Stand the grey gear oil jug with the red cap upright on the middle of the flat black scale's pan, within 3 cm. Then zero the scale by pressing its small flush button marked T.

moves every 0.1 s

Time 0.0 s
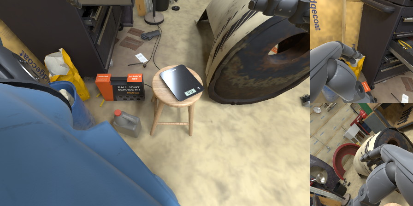C559 R549526313462515591592507538096t517487622i529606624m506607625r482607621e603506216 L461541361510572569599500485096t517513622i529394624m506393625r482393621e417471312

R500499499 L500498499
L500499499
L500500499500500499500
L502503499499500497500
L503506500497499496500
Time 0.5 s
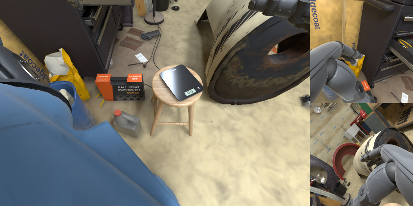C559 R549526313462515591592507538096t517487622i529606624m506607625r482607621e603506216 L462542361512572569599498485096t517513622i529394624m506393625r482393621e417471313

L505509501496499494500
L506511501495498492500
L507514500494498491500e496514516
R500498498 L509517500493498489500
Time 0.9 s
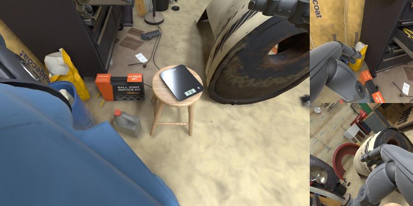C559 R549526313462515591592507538096t517487622i529606624m506607625r482607621e603506216 L465548362518575563598486489096t517513622i529394623m506393625r482393621e415476318

L511519501492497487500
L512521500490495486500
L513523500489494485500e493525522
L514524499489494483500e491529521
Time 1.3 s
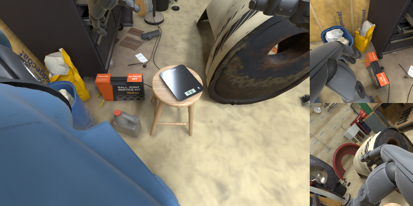C559 R549526313462515591592507538096t517487622i529606624m506607625r482607621e603506216 L471558362530579554593464499096t517513622i529394623m506393625r482393621e411485325

L515525499488493482500e491531520
L517525498487491482500e491533519
L517526497486490481500e491536517
L518526497485488480500e490538515
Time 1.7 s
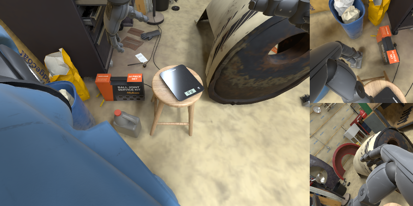C559 R549526313462515591592508538096t517487622i529606624m506607625r482607621e603506216 L479570361546578543579442521096t517513622i529394623m506393625r482393621e406500333

L517526497484486480500e490541513
L517526498483485480500e491544511
L517527499482483479500e489546507
L515526499482481479500e490547503
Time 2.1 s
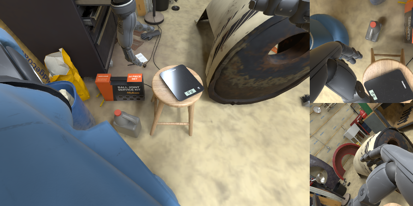C559 R549526313462515591592507538096t517487622i529606624m506607625r482607621e603505216 L487583361560571536549431554096t517513622i529394623m506393625r482393621e401520337

L513526499481480480500e490548499
L511526501480479481500e490548495
L508527503480477482500e491547491
L505528503479476483500e491547486
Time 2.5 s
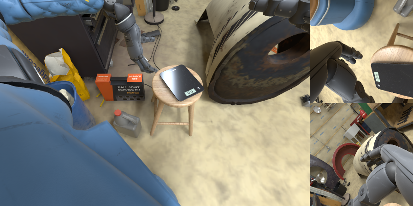C559 R549526313462515591592507538096t517487622i529606624m506607625r482607621e603506216 L494595362568563537506444583096t517513622i529394623m506393625r482393621e396543335

L502530503479475483500e490545481
L499531504479473484500e492545477
L495534505478472486500
L492534504478472486500
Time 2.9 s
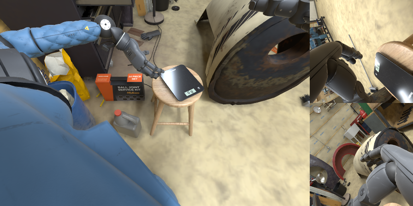C559 R549526313462515591592507538096t517487622i529606624m506607625r482607621e603506216 L494608364567560543465474590096t517513622i529394623m506393625r482393621e392563324

L490533503478472486500
L488531504479471486500
L484529504479469486500
L479528504479468487500
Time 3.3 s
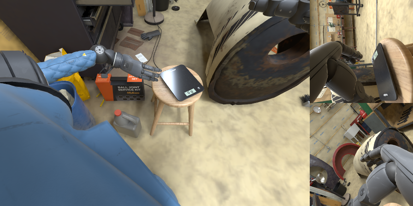C559 R549526313462515591592507538096t517487622i529606624m506607625r482607621e603506216 L489624367559563551427514567096t517513622i529394623m506393625r482393621e390580308

L475529504479468487500
L470531503480468488500
L466532500481469489500
L463533496482469491500
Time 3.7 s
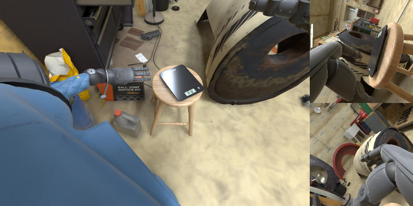C559 R549526313462515591592507538096t517487622i529606624m506607625r482607621e604506216 L474640369543572555412546509096t517513622i529394623m506393625r482393621e391590288

L460535491482470492500
L459534488483472493500
L459533484485473494500
L460532481486475495500
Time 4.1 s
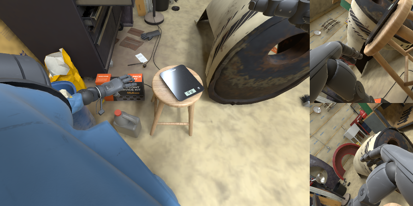C559 R549526313462515591592507538096t517487622i529606624m506607625r482607621e604506216 L456656364529582550425552459096t517513622i529394623m506393625r482393621e393594271

L462530479487477496500
L464527478488478497500
L467524476489480497500
L471521476490482497500
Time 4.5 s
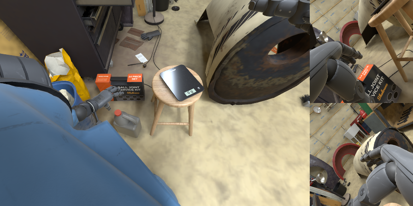C559 R549526313462515591592507538096t517487622i529606624m506607625r482607621e604506216 L441668356519589542445545430096t517513622i529394623m506393625r482393621e396595258

L475518478492485498500
L479515481493488499500
L483512483494490500500
L487508486496492500500
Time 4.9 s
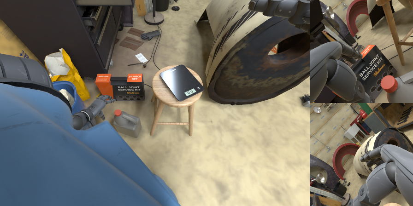C559 R549526313462515591592507538096t517487622i529606624m506607625r482607621e604506216 L429677346513593534464536414096t517513622i529394623m506393625r482393621e398594250

L491504490498495500500
L496501495499497500500
L499500498
L500499500
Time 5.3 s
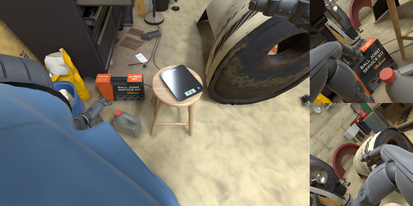C559 R549526313462515591592507538096t517487622i529606624m506607625r482607621e604506216 L427678343511594532470534411096t517513622i529394623m506393625r482393621e400594248

hold
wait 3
L500497499
hold
hold
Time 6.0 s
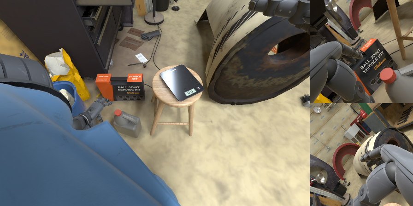C559 R549526313462515591592507538096t517487622i529606624m506607625r482607621e604506216 L427678343511594532469534411096t517513622i529394623m506393625r482393621e399594248

hold
L508503499t500497501i500503501m500504500r500504500
L516507499500501500500t500491502i499509501m500509500r501510500
L521509498t500489501i499511501m500512500r501512500
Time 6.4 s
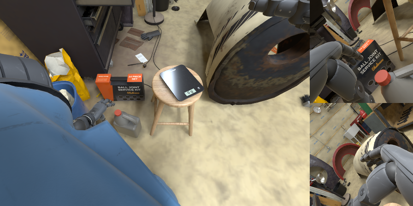C559 R549526313462515591592507538096t517487622i529606624m506607625r482607621e604506216 L431681343511594532469534411090t517507624i528401625m506399625r483400621e401596248

L522509498t500489501i499512500m500512500r501512500
L523510498500501499500t500496500i500504500m500505500r500505500
L523510498t500496500i500503500m500504500r500504500
L523510497t500495500i500502500m500501500
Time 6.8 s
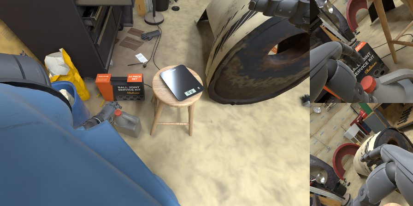C559 R549526313462515591592507538096t517487622i529606624m506607625r482607621e604506216 L442686342512594532468534412074t517499624i528408625m506408625r483409621e408601248

L523510497500501500500t500499500i500502500m500502500
L524509498t500497500i500502500m500502500
L524508499t499500500i500501500m500501500
L521511498500501500500i500499500
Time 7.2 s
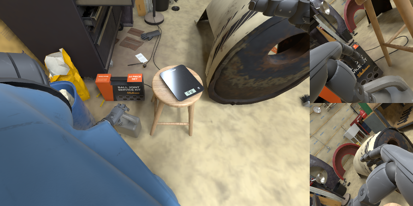C559 R549526313462515591592507538096t517487622i529606624m506607625r482607621e603506216 L452690341512594532467534412070t517496624i527410625m506410625r484410621e417605248

L518514498t500501500i500499500
L511518499500500500500
L503522501500498500500
L500524503e522511514
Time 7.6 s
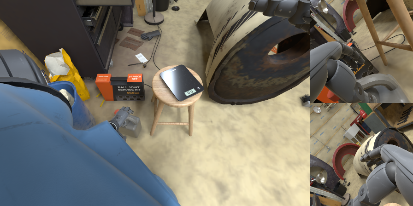C559 R549526313462515591592507538096t517487622i529606624m506607625r482607621e603506216 L456700341512594532468534412071t517497624i528410625m506410625r484410621e428610250

L501523505e517510520
L502522507e515509523
L503520507t500498500i500502500m500503500r500503500e514508525
L502517506t500496500i500505500m500505500r500505500e511506523
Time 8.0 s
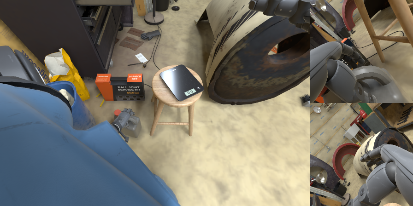C559 R549526313462515591592507538096t517487622i529606624m506607625r482607621e603506216 L457710344512594532468534412069t517496624i527411625m506411625r484411621e435613260

L501513505m500505500r500505500e507504520
R499499499 L501507503t500496500i500505500m500505500r500505500e503502513
L500501501t500496500i500505500m500505500r500505500e500500506
Lt500496500i500505500m500505500r500505500e499500502
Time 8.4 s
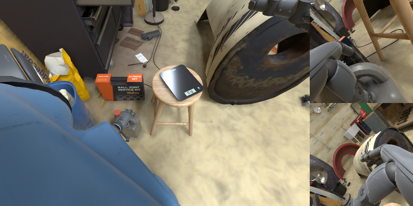C559 R549526313462515591592507538096t517487622i529606624m506607625r482607621e603506216 L457713346512594532468534412058t517491624i527417625m506418625r484417621e437615265

Lt500496500i500505500m500505500r500505500
Lt500496500i500505500m500505500r500499500
Lt500496500i500505500m500505500r500499500
Lt500496500i500505500m500505500
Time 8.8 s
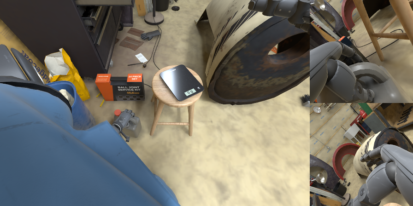C559 R549526313462515591592507538096t517487622i529606624m506607625r482607621e603506216 L457713345512594532468534412047t517487624i526423625m506424625r484416621e436614265

L500499500t500496500i500505500m500505500
Lt500496500i500505500m500505500
Lt500496500i500505500m500505500
Lt500496500i499505500m500505500
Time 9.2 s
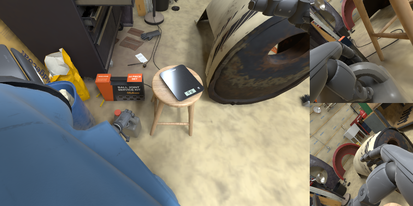C559 R549526313462515591592507538096t517487622i529606624m506607625r482607621e603506216 L457713345512594532468534412037t517483624i526429625m506429625r484416621e436614265

Lt500495500i499505500m500505500
Lt500495500i499505500m500505500
Lt500495500i499506500m500505500
Lt500495500i499506500m500505500
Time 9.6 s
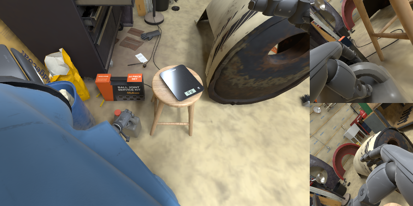C559 R549526313462515591592507538096t517487622i529606624m506607625r482607621e603506216 L457713346512594532468534412024t517477624i525435625m506436625r484416621e436614265

Lt500495500i500501500m500505500
Lt500495500m500505500
Lt500495500m500505500
Lt500495500m500506500
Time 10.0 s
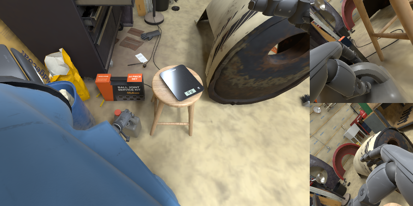C559 R549526313462515591592507538096t517487622i529606624m506607625r482607621e603506216 L457713346512594532468534412016t517471624i525435625m506441625r484416621e436614265

Lt500495500m500506500
Lt500495499m500507499
L499500499t500495500
Lt500499499i500503499m500503498
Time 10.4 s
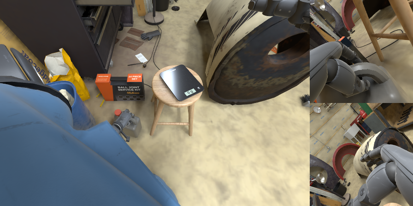C559 R549526313462515591592507538096t517487622i529606624m506607625r482607621e603506216 L457713346512594532468535412010t517466624i525435625m506445626r484416621e436615266

Lt501490497i499509498m500505497r500502500
Lt502480492i499514496m500508496r500503500
Lt503474489i499517494m500510495r500505500
Lm500510495
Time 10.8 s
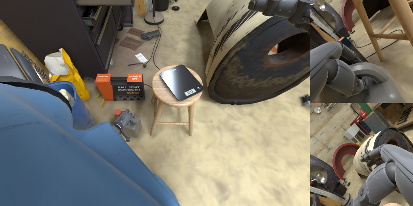C559 R549526313462515591592507538096t517487622i529606624m506607625r482607621e603506216 L458713346512594532468535412004t515463622i525438625m506446625r484417621e437615266

Lt505477490m500510495r500505499
Lm500510495r500505499
Lt507478490r500505499
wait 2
L489493501
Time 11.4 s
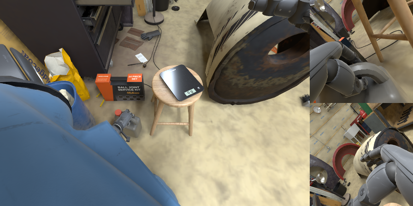C559 R549526313462515591592507538096t517487622i529606624m506607625r482607621e603506216 L458713346513594533467535412004t515462622i525439624m506446625r484419621e437615266

L482487504
L479481507
L481475508t508477490r500504500
L485466508
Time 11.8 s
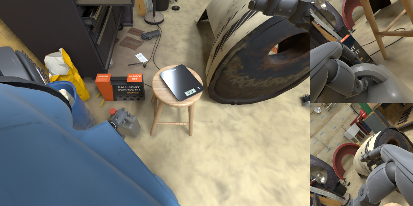C559 R549526313462515591592507538096t517487622i529606624m506607625r482607621e603505216 L450709347512594531468533411005t514465623i525440624m506448624r485422620e428612263

L490451507t506474489r500503500
L497440505501501500500m500506497r500503500
L501436506501503500500
L503435507501504500500r500503500
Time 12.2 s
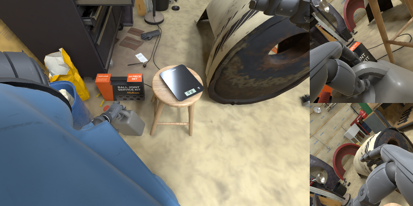C559 R549526312462515591592507538096t517487622i529606624m506607625r482607621e603505216 L447692348513594531467533412006t518466623i525440624m506449624r485425620e411604256

L505435509501504500500
L508435510501504500500r500503500
L509436510501505500500
L510436510501505499500r500503500
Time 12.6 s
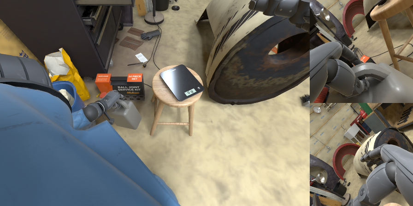C559 R549526313462515591592507538096t517487622i529606624m506607625r482607621e604506216 L449665352514594531461534414006t516466623i525440624m506449624r485429620e393592261

L510435510501504499500
L509435510501504500500
L509436510500505500500r500502500
L510437509500505500500
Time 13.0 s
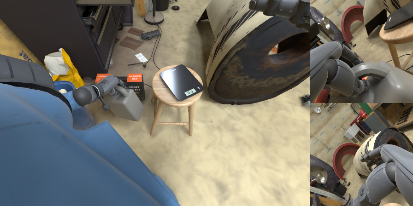C559 R549526313462515591592507538096t517487622i529606624m506607625r482607621e604506216 L453642357516594530456534417006t516467623i525440624m506449624r485431620e380579272

L511436509500504500500
L511436509501504500500r500502500
L511436509501504500500
L513438510500504500500
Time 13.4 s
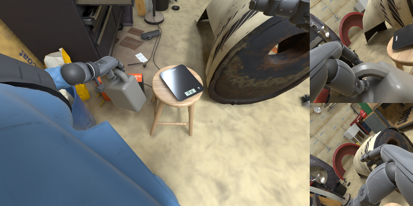C559 R549526312462515591592507538096t517487622i529606624m506607625r482607621e604506216 L457618362518594529451534420006t516467623i525440624m506449624r486433620e373564284

L516439510500504500500r500502500e495463537
L521441511501504500500e503472539
L526443512501503500500e508480541
L533449513501502500500r500502500e514484548
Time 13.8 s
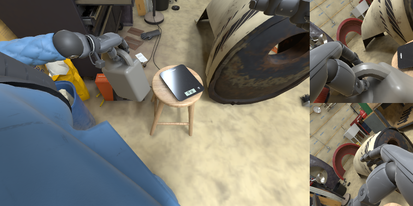C559 R549526312462515591592507538096t517487622i529606624m506607625r482607621e604505215 L467597367520594527447533422006t516467623i525440624m506449624r486435620e374552299

L540456513501502500500e522485555
L545465513e529482559
L548470513r500502500e535476559
L550475513501500500500
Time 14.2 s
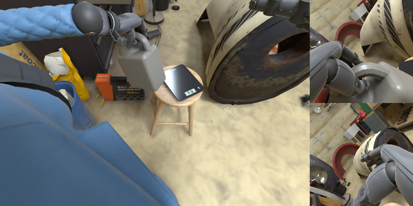C559 R549526312462515591592507538096t517487622i529606624m506607625r482607621e603505215 L486585373520594526445533423006t516467623i525440624m506449624r486436620e385545323

L551476512
L551480511r500503499
L552482511e555465537
L552482511e556471530
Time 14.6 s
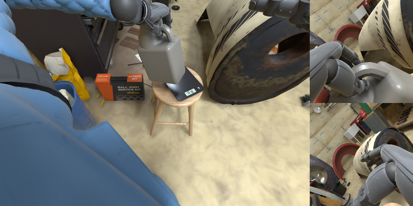C559 R549526312462515591592507538096t517487622i529606624m506607625r482607621e603505215 L509580378520594527445534424006t516467623i525440624m506449624r486437620e407529343

L550484510e555476523
L544484509
L536485507
L526487505
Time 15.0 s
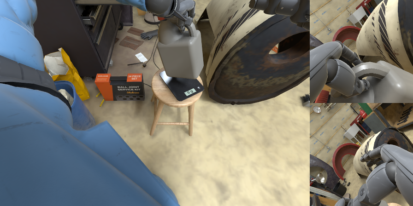C559 R548526312462515591592507538096t517487622i529606624m506607625r482607621e603505215 L526578382520594527445534424006t516467623i525440624m506449624r486438620e428521350

L517487503
L508488501
hold
hold
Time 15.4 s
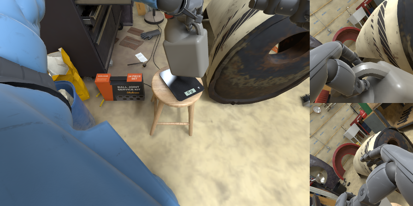C559 R548526312462515591592507538096t517487622i529606624m506607625r482607621e603505215 L533578384520594528445534424006t516467623i525440624m506449624r486438620e433519351

hold
hold
hold
L499487497
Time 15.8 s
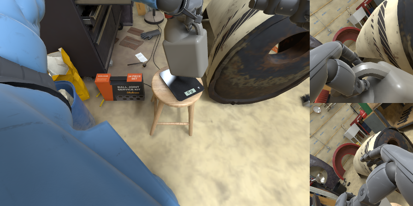C559 R548526312462515591592507538096t517487622i529606624m506607625r482607621e603505215 L533578384520594528445534424006t516467623i525440624m506450624r486438620e433519351

hold
hold
L500489497
L500489497499501500500
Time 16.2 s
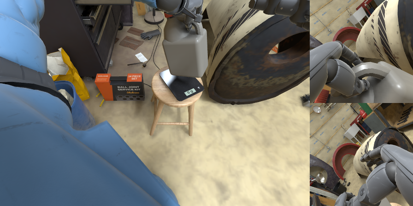C559 R548526312462515591592507538096t517487622i529606624m506607625r482607621e603505215 L533577384520594528445534424006t516467623i525440624m506450624r486438620e432519351

hold
L496490499500500500500
L488494501
L481498504
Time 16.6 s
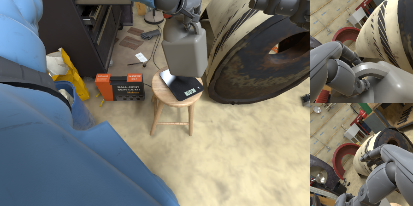C559 R548526312462515591592507538096t517487622i529606624m506607625r482607621e603505215 L531578385520594527445534424006t516467623i525440624m506449624r486438620e430520351

L476501505
L479503504
L487506501
L498505496501500502500
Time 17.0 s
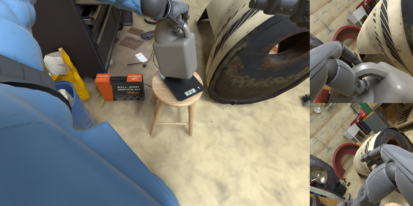C559 R548526312462515591592507538096t517487622i529606624m506607625r482607621e603505215 L523584388520594527445534424006t516467623i525440624m506450624r486438620e423524349

L507502492502500504500
L513498488504500505500
L516496486505500507500
L516496486505500508500
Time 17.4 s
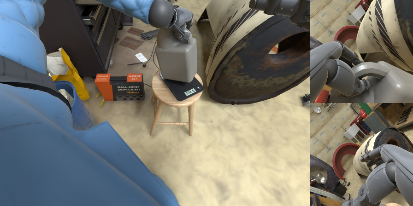C559 R548526312462515591592507538096t517487622i529606624m506607625r482607621e603505215 L526588385515594532443534425006t516467623i525440624m506449624r486438620e432523351

L516496487504500508500e533499504
L515497487504500508500e531501503
L515498487505500507500e535497501
L515499487505500507500e535496500
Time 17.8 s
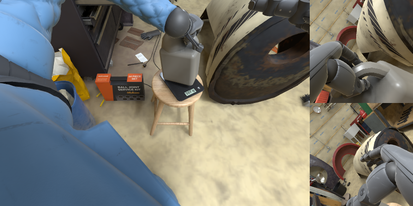C559 R549526312462515591592507538096t517487622i529606624m506607625r482607621e603505216 L534591380503592540439533428006t517467623i525440624m506450624r486439620e445523353

L515499487504500507500e534498499
L514499488504501508500e532499498
L514500487504501508500e532501497
L512500489504500506500e530501496
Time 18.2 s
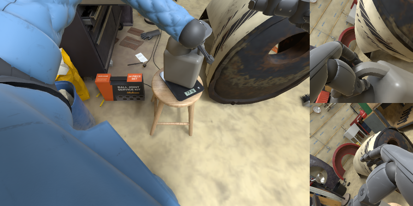C559 R548526312462515591592507538096t517487622i529606624m506607625r482607621e603505216 L540594376493589546435531431006t517467623i525439624m506449624r486439620e458522352

L508501491503500504500e523501496
L503499494501500503500e515502497
L500498497e507503499
Le505502499
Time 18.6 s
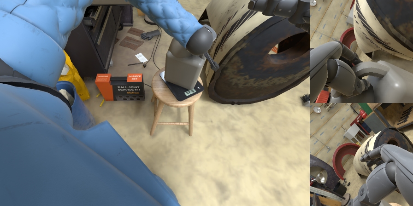C559 R548526312462515591592507538096t517487622i529606624m506607625r482607621e603505216 L543596374490587549434531432006t517466623i525439624m506449624r486439620e463523352

hold
hold
Rt500505501i499495501m500495500r500495500 L498501500501500500500t501486496i499507498m500503499
R501499499t500511502i499489501m500489500r501489500 Lt499500500i500501500m500500501
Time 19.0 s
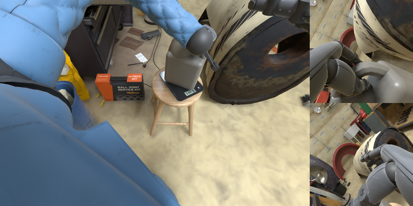C559 R548526312462515591592507538096t517488622i529604624m506606625r482605621e603505216 L543596374491586549434532432006t517466623i525439624m506449623r486439620e463523352

R505505498499499499500i499489501m500488500r501488500 L498500500t500501500i500499500m500499500r500499500
R511513497497498498500t500512500i499488500m500488500r501489500 Lt499502500i500499500m500498500r500497500
R518521496495497496500t500506500i500497500m500498500r501494500 L498499499t499502500i500498500m500498500r500496500
R523528496493496495500t500507500i500496500m500499500r500495500e512511479 Lt499503500i500497500m500497500r500496500
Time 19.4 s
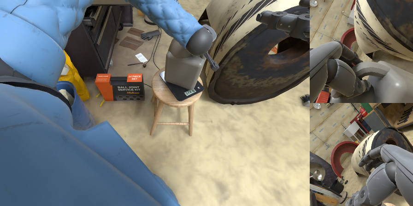C559 R553532312460521589591506540072t517503624i528590625m506592625r483591621e606509212 L543595375490586549434532432010t518468623i525437625m506447624r486437620e463523352

R526534496492496494500t500502500m500498500r500499500e512514479 L498498499t498509500i501492500m500489500r499491501
R526538496492495493500t500504500i500496500m500495500r500496500e512516479 Lt498517500i501487500m500484500r499486501
R526541498491495492500i500497500m500495500e513529482 L498498499t497524499i502483500m500481500r499484501
R524541500491495492500t500501500i500499500m500499500e512540486 Lt497529499i502482500m500481501r498483501
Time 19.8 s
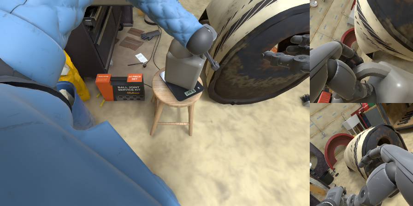C559 R565551311456536582589502546065t517506624i527587625m506589625r484588621e612517203 L543595375490586549434532432037t519481623i526424625m506431624r485423621e463523352

R521543502491495491500t500512500i500494500m500497500e509540491 L498500499t497529497i501486500m500480500r499485500
R517543503491494490500t500501500i500499500e505533496 L499497499i501493500m500486500r499491500e503497498
R513544505491494490500t500505500i500497500m500497500e501528502 L500490495t500498501i500499500r500498500
R511545507491494489500t500495500i500502500m500499500e499525507 L501482491t501490502r500502500
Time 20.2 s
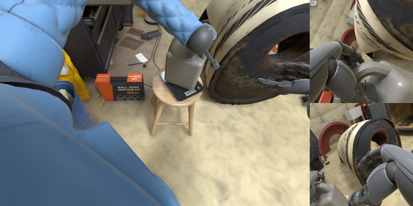C559 R573571312456553572584497554058t517511624i527585625m506586625r484587621e614532200 L543593374490586549434531432079t516507621i527411625m506412624r483409621e463521352

R508546510491494489500e497525512 L502476488t501489502
R504546511491493488500e495524516 L501472486499500500500t501500501i501495500m500494500r500496500
R500545513492493488500e493523520 L497468487499500499500t500506500i501492500m500492500r499493500
R497545515492493488500e490523524 L492466490498500497500t500506500m500493500
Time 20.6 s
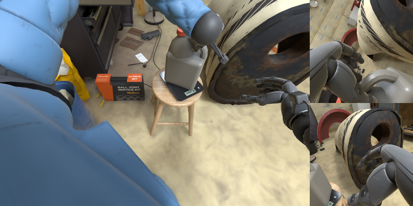C559 R576593317460570559577491563062t517508624i527586625m506586625r484587621e612543207 L543582369491587549434531432077t517500623i528407625m506407624r483407621e461515351

R493545516492493488500e487523527 L481466496496500494500
R490544517493492488500e485522529 L472465501494499492500
R487543519493492488500e482520532 L466465504493499491500r500499500
R485541520493492488500 L466465505493500491500
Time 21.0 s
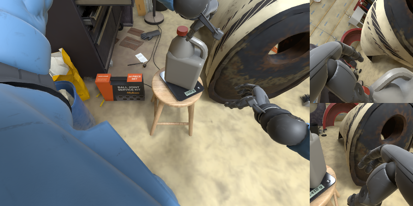C559 R573612324466581547567486573062t517508624i527586625m506586625r484587621e606552219 L534569368499591542437532429083t517503623i528404625m506404624r483404621e442511351

R482540520494492488500 L469468505494500491500
R481538520494492489500 L474473504495500493500
R481534519494492490500 L481480502497500495500
R483528517496493491500 L487486501498500496500
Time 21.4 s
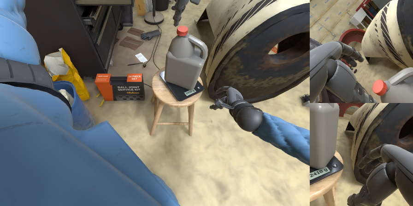C559 R564632333477591533553483583062t517508624i527586625m506586625r484587621e594557234 L521556370511593534441534426084t517503623i528404625m506404624r483403621e423514347

R487520512497495494500 L494492500
R491513508498497496500
R495505504
R498500500
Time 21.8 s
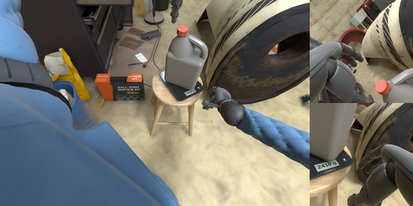C559 R560640338481594529547483587062t517508624i527586625m506586625r484587621e586560240 L520554370513594533442534426084t517503623i528404625m506404624r483403621e420514347

hold
hold
L499499499
hold
hold
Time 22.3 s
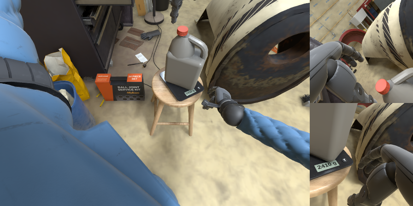C559 R560640338481594529547483586062t517508624i527586625m506586625r484587621e587560240 L520555370513594533442534426084t517503623i528404625m506404624r483403621e420514347

R501497498
hold
R500497498
hold
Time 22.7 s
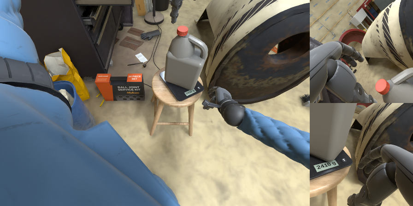C559 R560639337481594529547483586062t517508624i527586625m506586625r484587621e587560240 L520555370513594533442534426084t517503623i528404625m506404624r483403621e420514347

hold
Rt502501500i500502500
Rt525514500i501511499m500508501r500502500
Rt549538490i504535489m500526501r499515500
Rt552561472i505546479m500548491r497534494 L500498498
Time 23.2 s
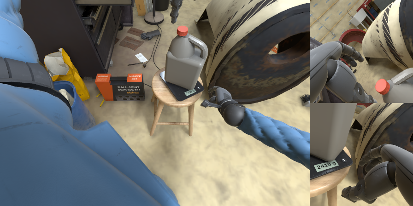C559 R560639337481594529547483586061t544521624i529600623m506597626r483591622e587560240 L520555370513594533442534426084t517503623i528404625m506404624r483403621e420514347

Rt526572457i504537479m500550481r495549480
Rt492562459i502519486m500537478r496541476
Rt481537476i501509492
Rt486514492i501505495 L500498499
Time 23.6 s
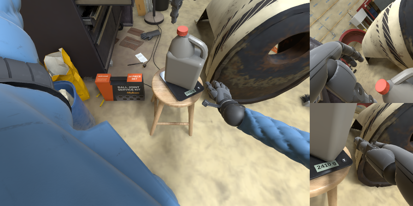C559 R560639337481594529547483586031t570595579i533637603m506647607r479640601e587560240 L520555370513594533442534426084t517503623i528404625m506404624r483403621e420514347

Rt495499504i500497503m500487510r500496503
Rt494490512i499489510m500431521r504457523
Rt487484516i497476518m500396489r508409508
Rt479483513m500414451r508404462
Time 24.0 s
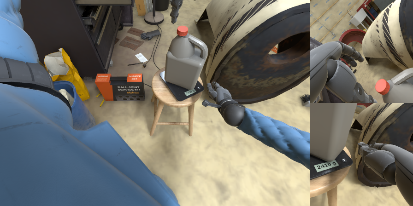C559 R560639337481594529547483586000t555593586i532628610m506581623r483597620e587560240 L520555370513594533442534426084t517503623i528404625m506404624r483403621e420514347

Rt481485509m500459443r504440443
Rt489491503i499491504
Rt496495502i499494503m500499490
Rt498498501m500500496r500500494
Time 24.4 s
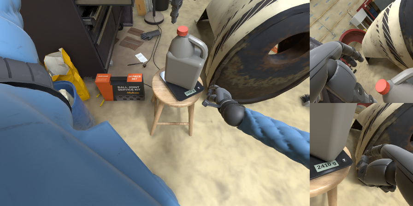C559 R560639337481594529547483586000t537578594i530612620m506540567r487537564e587560240 L520555370513594533442534426084t517503623i528404625m506404624r483403621e420514347

R498499502r500501495
R492499508t499500500
R486502514e480509512
R482507519t500500499e471520512
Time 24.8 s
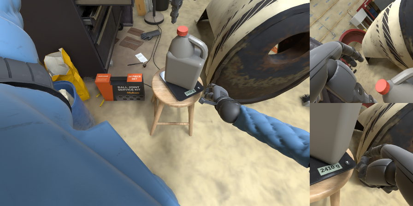C559 R557640341481594529547483587000t535577595i530610621m506540565r487538559e583562243 L520555370513594533442534426084t517503623i528404625m506404624r483403621e420514347

R483513519e467527510
R489519512e470527506
R495520506e476523502
R498515502e482518500
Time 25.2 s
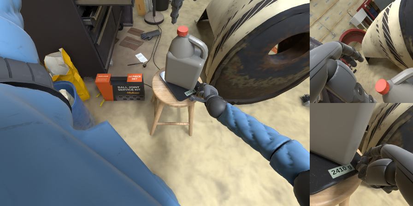C559 R552648348481594529547483587000t535578594i530610621m506540565r487538559e571572246 L520555370513594533442534426084t517503623i528404625m506404624r483403621e420514347

R498510500e485513500
R499508499e486510500
R500507499e488508500
R500504499e492507500
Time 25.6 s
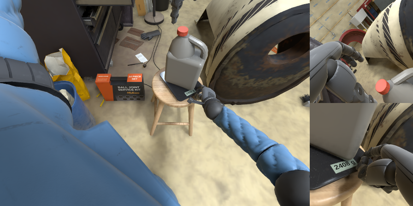C559 R552653348481594529547483587000t535578594i530611620m506540565r487538559e566577245 L520555371513593533442534426084t517503623i528404625m506404624r483403621e421515347

R500499498i500499500e497505499
R500491497499500500500e505502497
R502483495i500498500e512500494
R505477491e520498490
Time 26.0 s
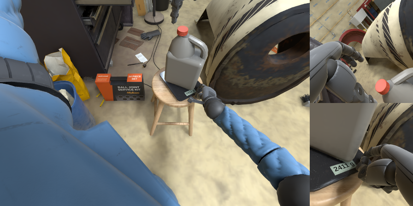C559 R552650348481594529547483587000t535578594i530610620m506540565r487538559e569578243 L520555370513594533442534426084t517503623i528404625m506404624r483403621e421514347

R508472486i500500501
R511468481i500501500
R512467478
R511469480
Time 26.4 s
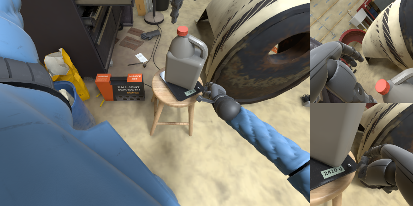C559 R557637340482594529547483586000t535578594i530610621m506540565r487538559e584574235 L520555370513594533442534426084t517503623i528404625m506404624r483403621e420514347

R509474483
R507481487
R505487492
hold
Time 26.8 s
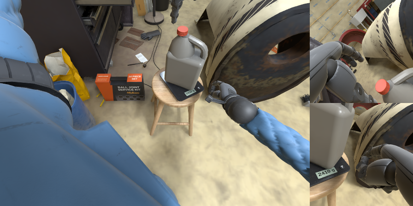C559 R560628335481594529547483587000t535578594i530610620m506540565r487538559e591570230 L520555370513594533442534426084t517503623i528404625m506404624r483403621e420514347

hold
hold
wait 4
R499498499
hold
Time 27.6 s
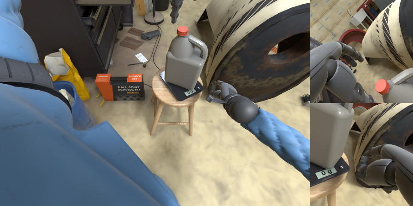C559 R560628335481594529547483587000t535578594i530610620m506540565r487538559e591569231 L520555370513594533442534426084t517503623i528404625m506404624r483403621e420514347

hold
hold
hold
R500499499
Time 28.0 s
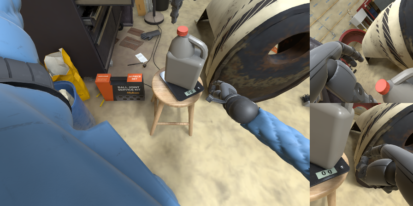C559 R560628335481594529547483587000t535578594i530610620m506540565r487538559e591569231 L520555370513594533442534426084t517503623i528404625m506404624r483403621e420514347

hold
hold
hold
hold
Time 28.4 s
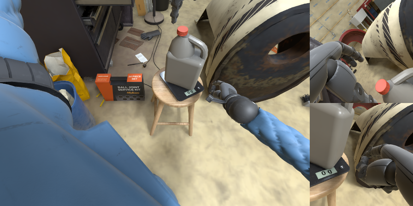C559 R560628335481594529547483587000t535578594i530610620m506540565r487538559e591569231 L520555370513594533442534426084t517503623i528404625m506404624r483403621e420514347

done
